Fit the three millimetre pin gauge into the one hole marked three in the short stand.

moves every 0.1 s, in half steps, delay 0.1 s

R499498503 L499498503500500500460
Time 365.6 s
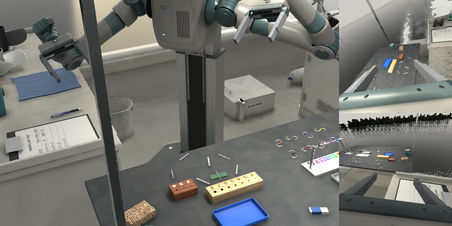C530 R404652598556545430418519446128e370678709 L564622580451549428428524565128e652652642

L486514496502500499460
L464540486506500499460
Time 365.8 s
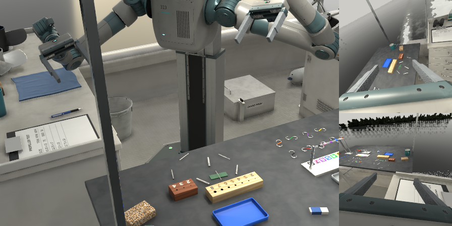C530 R404651598556545430418519446128e370678709 L563623579451549428428523566078e652652642

L442568471512500498460
L425586462515498498460
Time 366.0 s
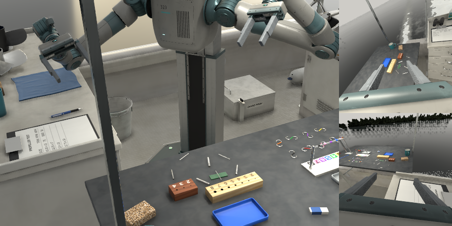C530 R404651598556545430418519447128e370678709 L560628577451551430428522566049e652651641

L416598458518498499487
L412604463517498497500
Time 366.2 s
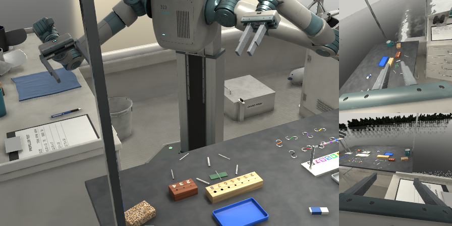C530 R404652598556545430418519447128e370678709 L551638572452556433428518567036e652646639

L413606464517498497500
L413606464517496497500
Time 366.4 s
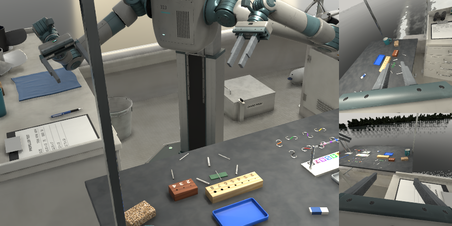C530 R404652598556545430418519447128e370678709 L545645569453559435428516567036e651640635

L412606463518496499500
L411606461518496499500
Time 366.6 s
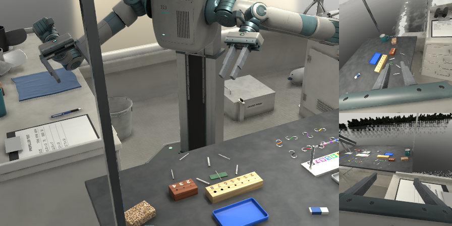C530 R404651598556545430418519447128e370678709 L538654566454563437427513567036e649629630

L411606461517498497500e420364403
L411604461517498497500e400380396
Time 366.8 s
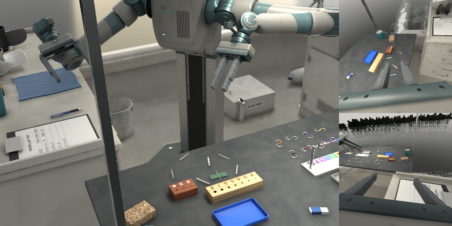C530 R404652598556545430418519447128e370678709 L531663562455566440426510566036e643617622

L412606463519498496500e384406393
L410606464519498496500e371426394
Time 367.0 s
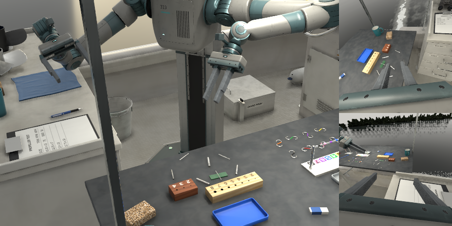C530 R404652598556545430418519447128e370678709 L523672559457570443426508566036e634608613

L410604464519496496500e357438397
L413600464517496497500e351442408
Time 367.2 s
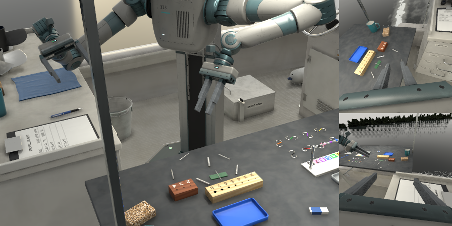C530 R404652598556545430418519447128e370678709 L516682555458574447425505566036e623603605

L422588468515496498500e360456423
L435572475512498498500e379472440
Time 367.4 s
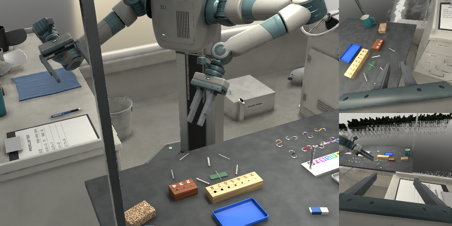C530 R404652598556545430418519447128e370678709 L509690552459577450424502565036e611598598

L456550484509498500500e411482461
Le449490479
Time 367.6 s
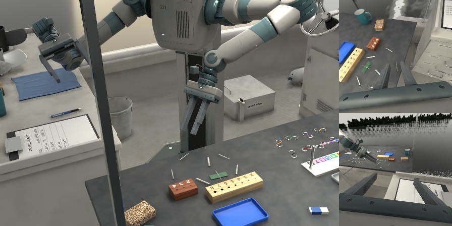C530 R404652598556545430418519447128e370678709 L504695550460579453424501565036e603597594

L492508498
hold
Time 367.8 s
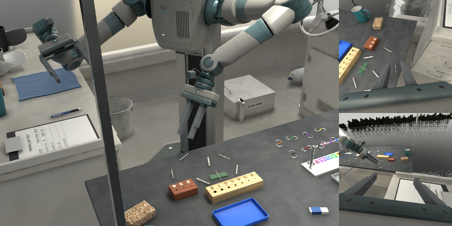C530 R404652598556545430418519447128e370678709 L503696550460579453424500564036e600596593

hold
hold
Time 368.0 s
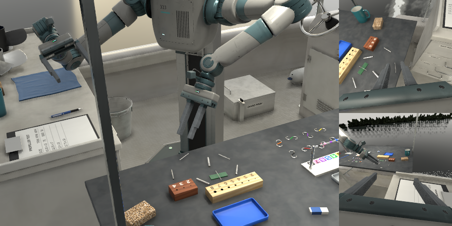C530 R404652598556545430418519447128e370678709 L503697550460579453424500565036e600596593

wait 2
L500496504
L500494504
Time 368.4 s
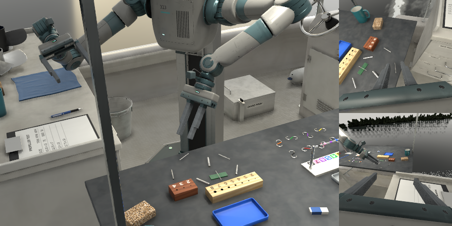C530 R404652598556545430418519447128e370678709 L503697550460579453424500565036e600596593

hold
hold
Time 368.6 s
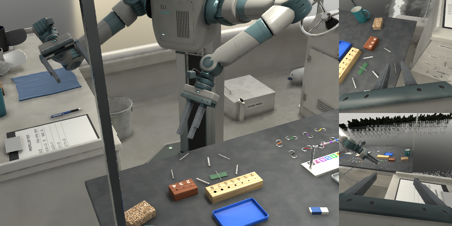C530 R404652598556545430418519446128e370678709 L503696550460579453424500564036e600596593

hold
L501498502
Re483482514
Re466464529
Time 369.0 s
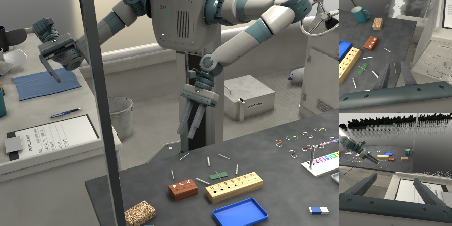C530 R404652598556545430418519446128e370677709 L503696550460579453424500565036e600596593

Re454448540
Re454442540
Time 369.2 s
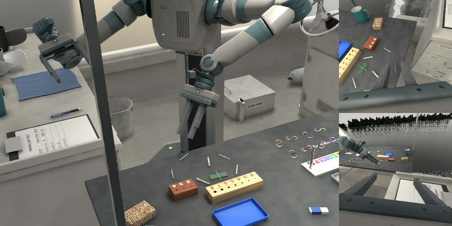C530 R404652598556545430418519446128e366673713 L503696550460579453424500565036e600596593

Re457440538
Re462440535
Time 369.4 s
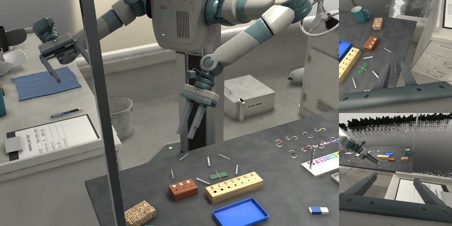C530 R404652598556545430418519447128e362668716 L503696550460579453424500565036e601596593

Re467440530
Re476454523
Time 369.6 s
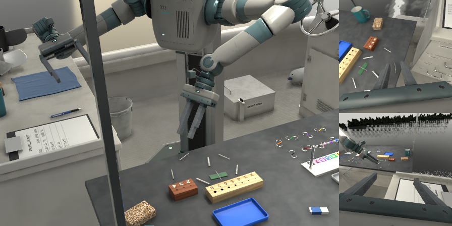C530 R404652598556545430418519447128e359663719 L503696550460579453424500565036e600596593

hold
hold
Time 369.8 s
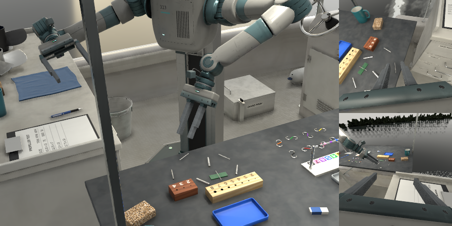C530 R404652599556545430418519447128e357660721 L503696550460579453424500565036e600596593

hold
hold
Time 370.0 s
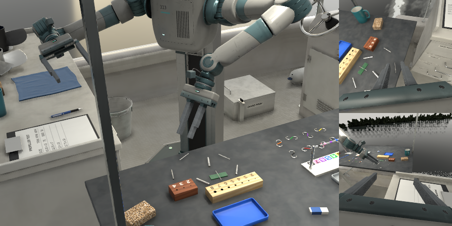C530 R404652599556545430418519447128e357659721 L503696550460579453424500565036e600596593

R501500502 L501500502
R502510503e501514497 L501510502e494512497
R502528503e501530497 L501528502e494530497
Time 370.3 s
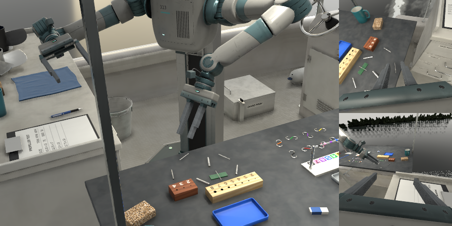C530 R404652599556545430418519447128e357660721 L503696550460579453424500565036e600596593

R501548502e501546497 L501546502e494548497
R501558502e502558499 L501558502e493560495
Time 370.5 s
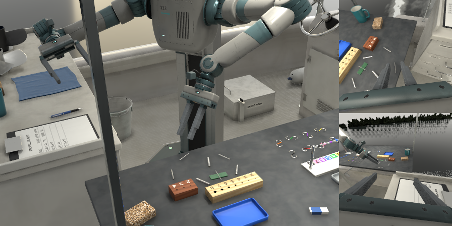C530 R404655599556545430418519447128e357663722 L503699550460579453424500565036e600600593

R501560502e503560498 L499560503e494562494
R501552502e502554496 L501554502e495556496
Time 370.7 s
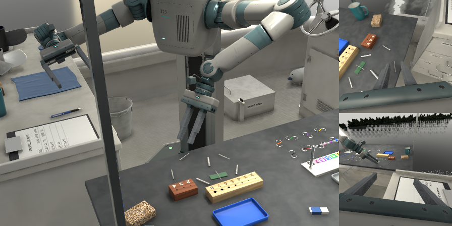C530 R404660599556545430418519447128e357668722 L503705550460579453424500565036e600605593

R501538502e501546493 L501538502e496544500
R501520502e501530493 L501520502e495526503
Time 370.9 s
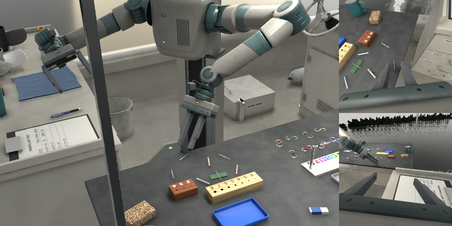C530 R404665599556545430418519446128e357672722 L503709550460579453424500565036e600610593

Le494508501
hold
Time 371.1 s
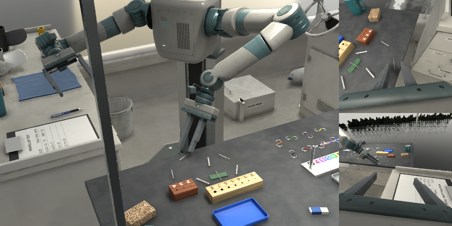C530 R404667598556545430418519447128e357674721 L503711550460579453424500564036e600611593

hold
hold
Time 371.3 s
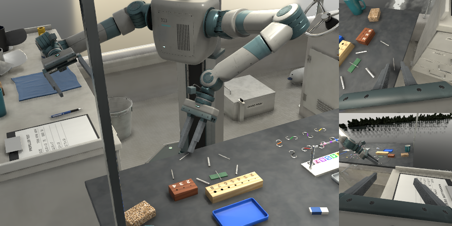C530 R404666599556545430418519447128e357674721 L503711550460579453424500565036e600611593

L501500502500500500474
L502500495
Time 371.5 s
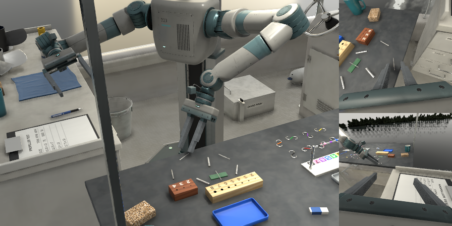C530 R404666598556545430418519447128e357674721 L503711550460579453424500565019e600611593

L501502490499502498500
L501506486
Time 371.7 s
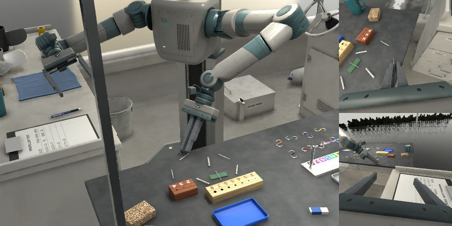C530 R404666598556545430418519447128e357674721 L503711549460579453424500565010e600611593

L500510488
L501512493
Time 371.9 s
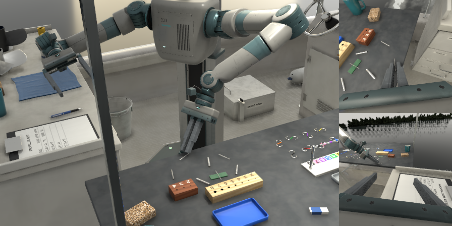C530 R404666598556545430418519447128e357674721 L503712548460579453424501565010e599611593

L499512498
L501512502
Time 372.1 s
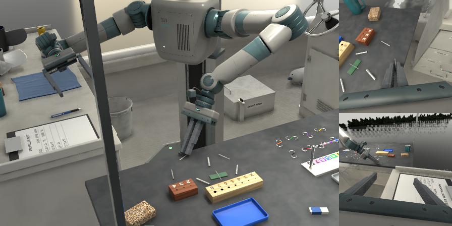C530 R404666598556545430418519447128e357674721 L503714547460579453424501565010e599612592

L501510502
L501506502
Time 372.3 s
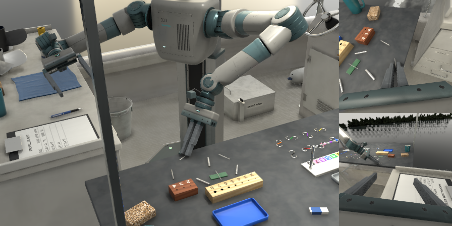C530 R404666599556545430418519446128e357674721 L503714547460579453424501565010e599612592

hold
L501506502502500499500
hold
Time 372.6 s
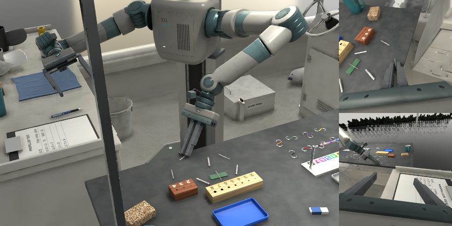C530 R404666599556545430418519446128e357674721 L503714547460578453424501565010e599613592

hold
hold
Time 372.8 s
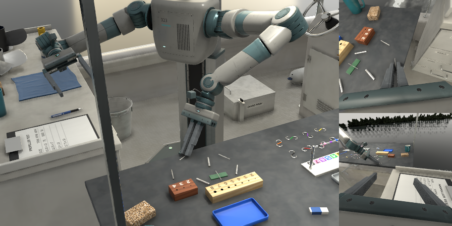C530 R404666599556545430418519446128e357674721 L503714547460579453424500565010e599612592

L501506502500500500491
hold
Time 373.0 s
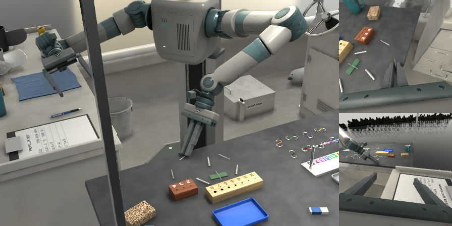C530 R404666599556545430418519446128e357674721 L503714547460579453424500565008e599612592

hold
hold
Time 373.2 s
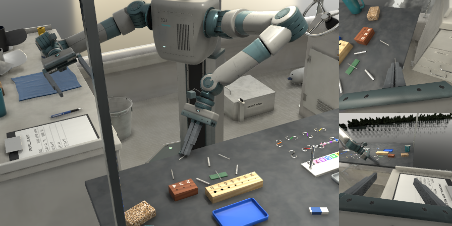C530 R404666599556545430418519447128e357674721 L503714547460578453424500565002e599613592

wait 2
L504486500
L504466500501502497500
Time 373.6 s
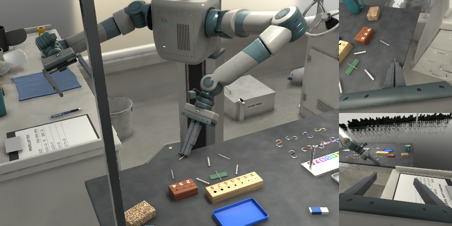C530 R404666599556545430418519447128e357674721 L503714547460579453424500565002e599612592

L502440499495512491500
L499428503487524485500
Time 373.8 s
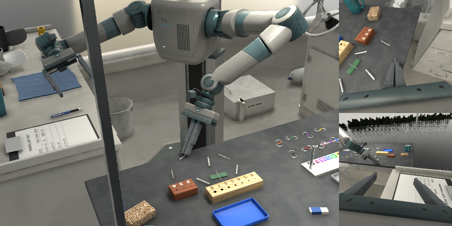C530 R404667598556545430418519446128e357674721 L503710547460579454426502567002e599609593

L499432503482534480500
L500446504479542475500
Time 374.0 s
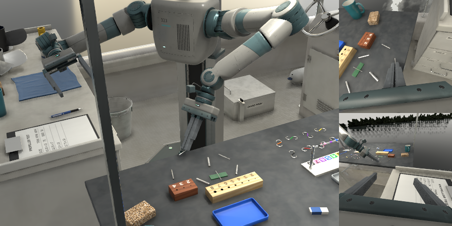C530 R404666598556545430418519446128e357674721 L503705547460579453430507571002e599603595

L501468502469562462500
R501500502 L501484502458584450500e439424514
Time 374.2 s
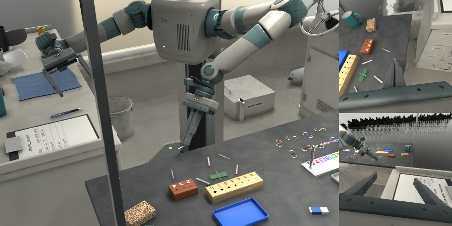C530 R404666599556545430418519447128e357674721 L503701547460579453446520582002e596597597

L501494502449600439500e434434510
L501496502446606437500e453458506
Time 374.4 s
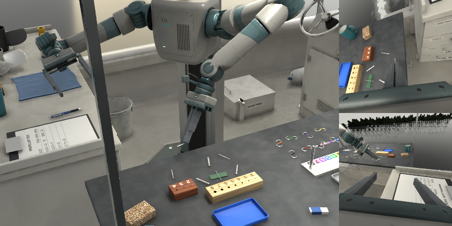C530 R404667599556545430418519447128e357674721 L503700547460579454467535588002e591591598

L501498502446606437500e471480502
L501498502447604438500e486494499
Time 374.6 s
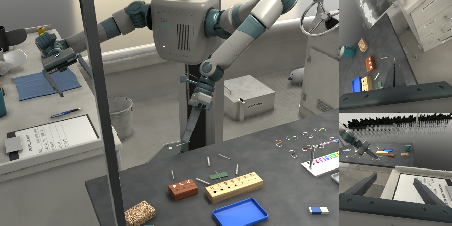C530 R404667599556545430418519446128e357674721 L503700547460579453512555583002e589588599

L503498501448604437500e492500498
L501498502448604437500e498504497
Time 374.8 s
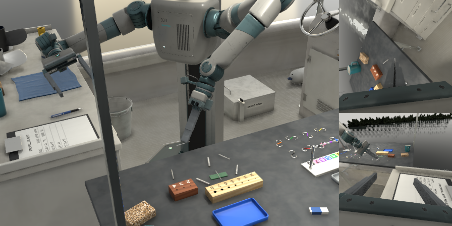C530 R404667599556545430418519446128e357674721 L503700547460579453538561570002e589588599

L501498502448604437500e494502497
L501498502448604440500e494500497
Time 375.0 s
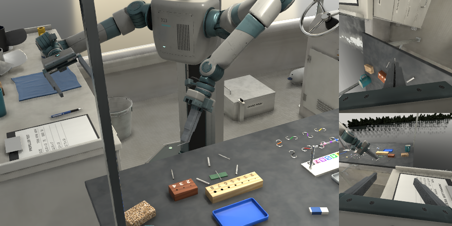C530 R404667599556545430418519446128e357674721 L503700547460579454567560545002e589588599

L500494479453584449500e492506493
L498488448460554463500e493518488
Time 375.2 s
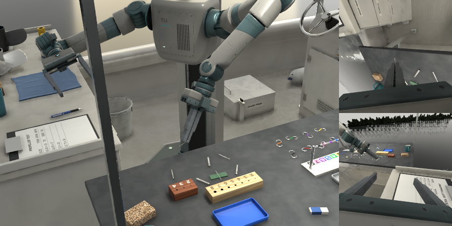C530 R404667599556545430418519446128e357674721 L503700547460579453585551513002e589588599

L497484414465532471500e494532481
L496480392466522476500e491540475
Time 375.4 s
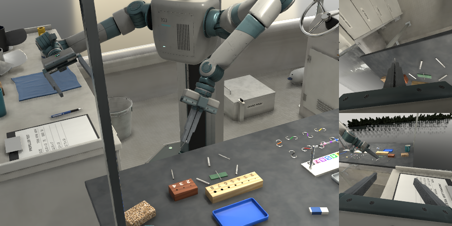C530 R404667599556545430418519447128e357674721 L503699542461578451591542494002e588590597

L498478379466518476500e474534474
L498480375463518475500e468536472
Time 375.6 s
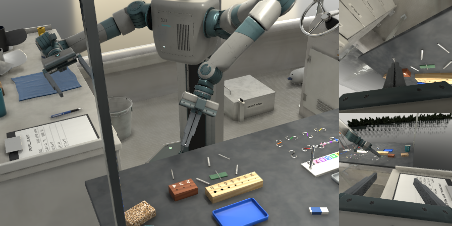C530 R404667599556545430418519447128e357674721 L502698532463576446593534484002e587593595

L497482373462516473500e458536471
L497486373464516472500e453540469
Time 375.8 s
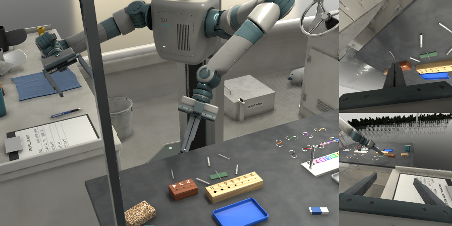C530 R404667599556545430418519447128e357674721 L502696521466572440594525476002e584596593

L496494383467514475500e457548469
L497506398471512477500e460552470
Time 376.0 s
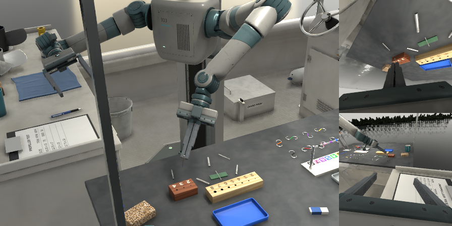C530 R404667599556545430418519447128e357674721 L501695508469568433594512469002e580599591

L499516425477508483500
L501524453484506488500
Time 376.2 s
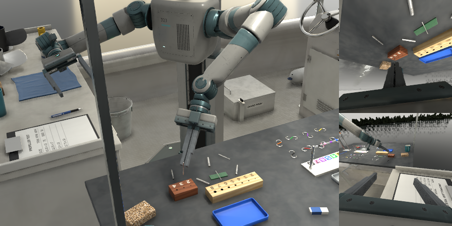C530 R404667599556545430418519447128e357674721 L501696502471565430594506466002e577603589

L499520478
hold
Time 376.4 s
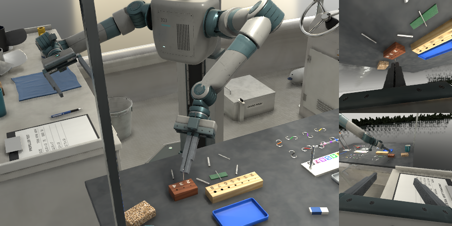C530 R404667599556545430418519447128e357674721 L501699498472563428593501464002e576605587

hold
L501498502
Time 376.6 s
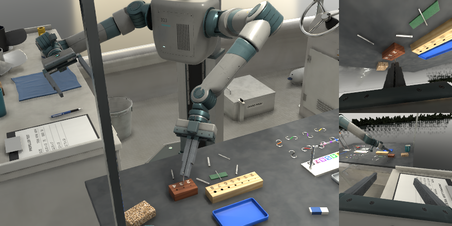C530 R404667599556545430418519447128e357674721 L501700497472563428593500464002e576606587

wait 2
L501502502
L501506502
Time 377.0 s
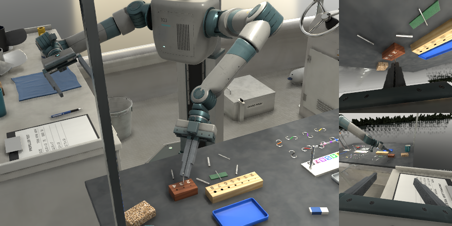C530 R404667599556545430418519447128e357674722 L501700497472563428593500464002e576606587

L501506502
L501504502
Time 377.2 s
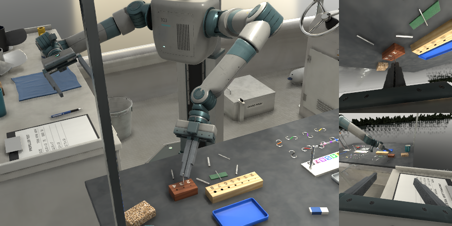C530 R404667599556545430418519447128e357674722 L501701497472563428593500464002e576607587

hold
hold
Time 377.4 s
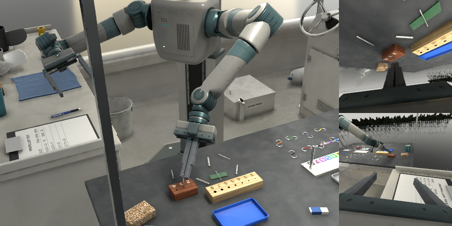C530 R404667599556545430418519447128e357674721 L501701497472563428593500464002e576607587

hold
L500500504
L500502504
L501504502
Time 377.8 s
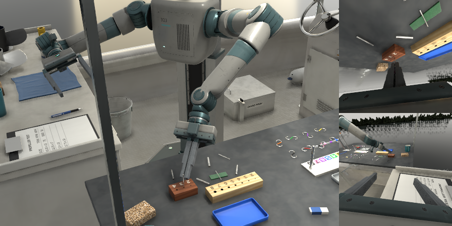C530 R404667599556545430418519446128e357674721 L501701497472563428593500464002e576607587

L501504502
hold
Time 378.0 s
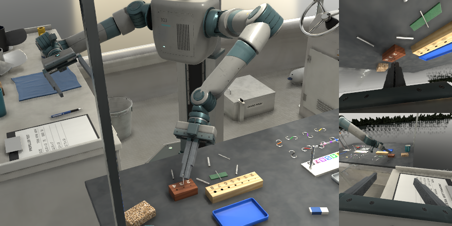C530 R404667599556545430418519446128e357674721 L501702497472563428593500464002e576608586

L501502502
hold
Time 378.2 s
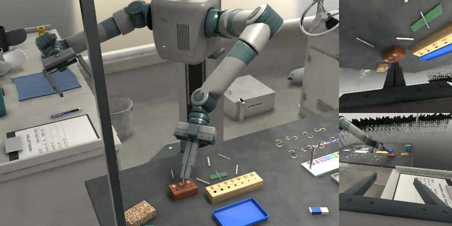C530 R404667599556545430418519446128e357674721 L501702497472563428593500464002e576608586

hold
hold
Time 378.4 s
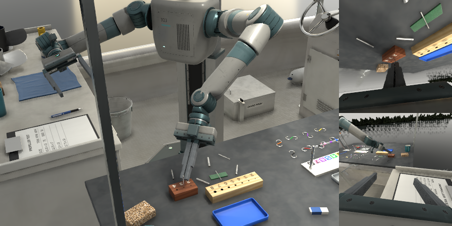C530 R404667599556545430418519446128e357674721 L501703497472563428593500464002e576608586

L501504502
L501508502
L501514502
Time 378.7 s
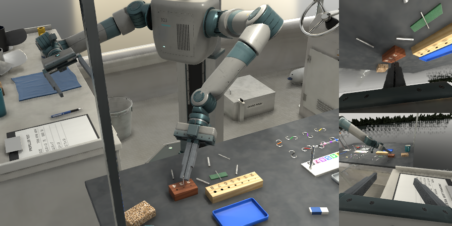C530 R404667599556545430418519446128e357674721 L501703497472563428593500464002e576609586

L501516502
L502516503
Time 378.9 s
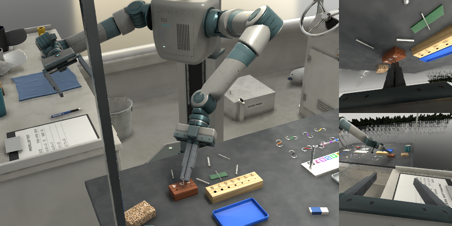C530 R404667599556545430418519447128e357674721 L501704497472563428593500464002e576610586

L502514503
hold
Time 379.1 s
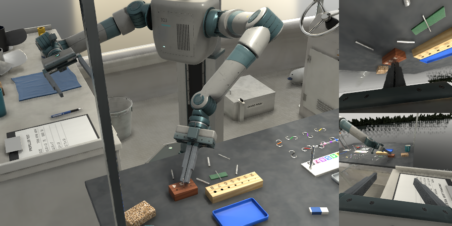C530 R404667599556545430418519447128e357674721 L501706497472563428593500464002e576611585

hold
hold
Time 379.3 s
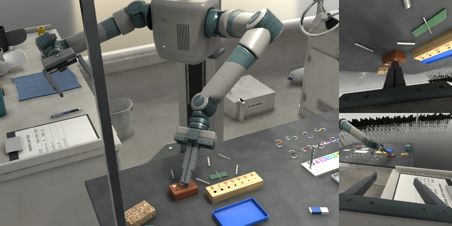C530 R404667599556545430418519447128e357674721 L501706497472563427593500464002e576612585

L499500503500500500516
hold
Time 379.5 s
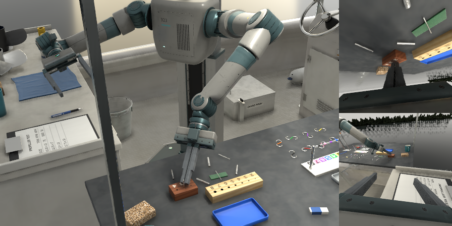C530 R404667599556545430418519446128e357674721 L501706497472563427593500464003e576612585

hold
hold
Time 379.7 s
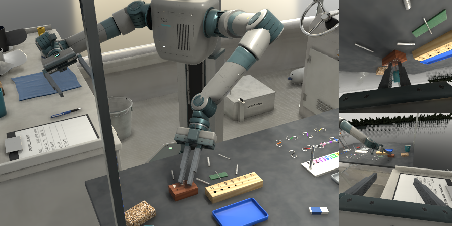C530 R404667599556545430418519447128e357674721 L501707497472563427593500464018e576612585

L503486510500500500540
L509466520500500500540
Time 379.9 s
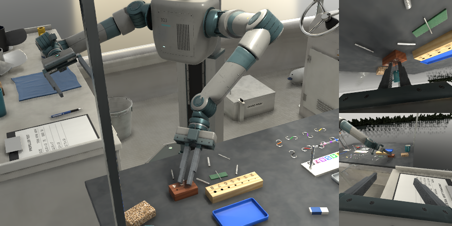C530 R404667599556545430418519447128e357674721 L501707497472563427593500464032e576612585

L514442533500500500513
L518424545
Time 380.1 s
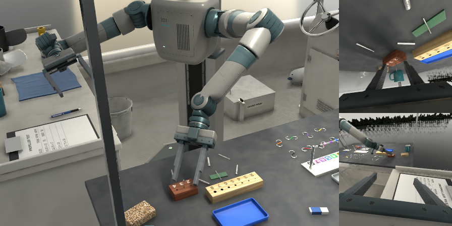C530 R404667598556545430418519446128e357674721 L502703500472563427593500464060e578608587

L521418550
L519420549
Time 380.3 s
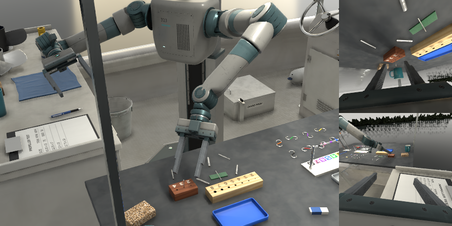C530 R404667599556545430418519446128e357674722 L503697503472563427593500464060e582603590

L518428543
L514438536
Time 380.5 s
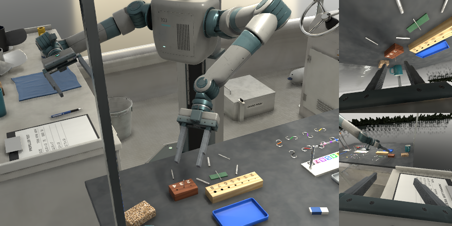C530 R404667599556545430418519446128e357674722 L505689508471562427593500464060e585598592

L510456526
L505474518
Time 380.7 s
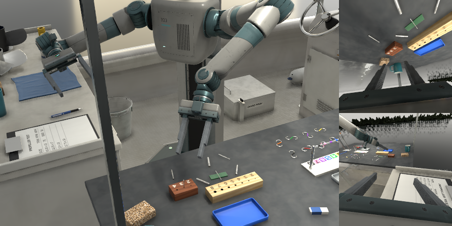C530 R404667599556545430418519446128e357674721 L506686510472563427593500464060e587594595

hold
L502496503
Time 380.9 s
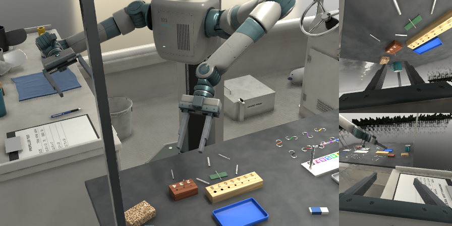C530 R404667599556545430418519446128e357674721 L506684511472563427593500464060e587593595

hold
hold
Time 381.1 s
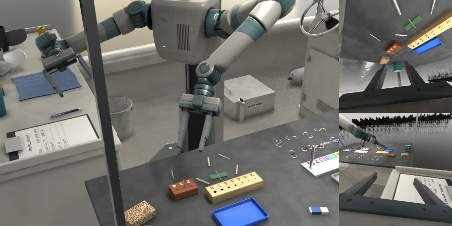C530 R404667599556545430418519446128e357674721 L506684511472563428593500464060e587593595

hold
hold
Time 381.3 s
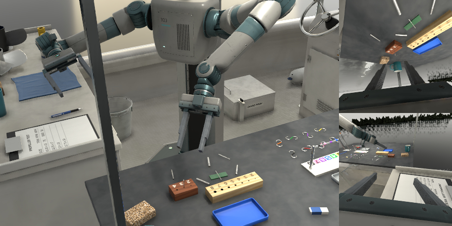C530 R404667599556545430418519446128e357674721 L506684511472563428593500464060e587593595

hold
hold
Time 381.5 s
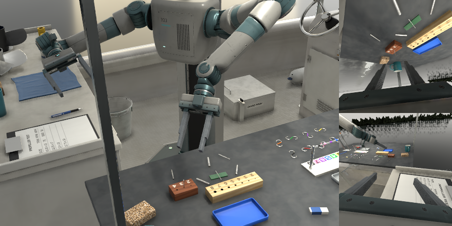C530 R404667599556545430418519446128e357674721 L506684511472563427593500464060e587593595

hold
hold
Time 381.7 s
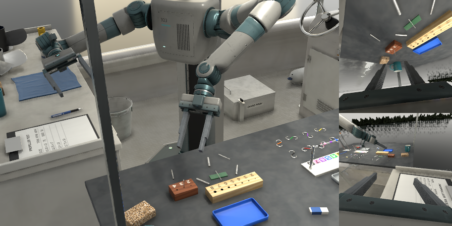C530 R404667599556545430418519446128e357674721 L506684511472563427593500464060e587593595

done
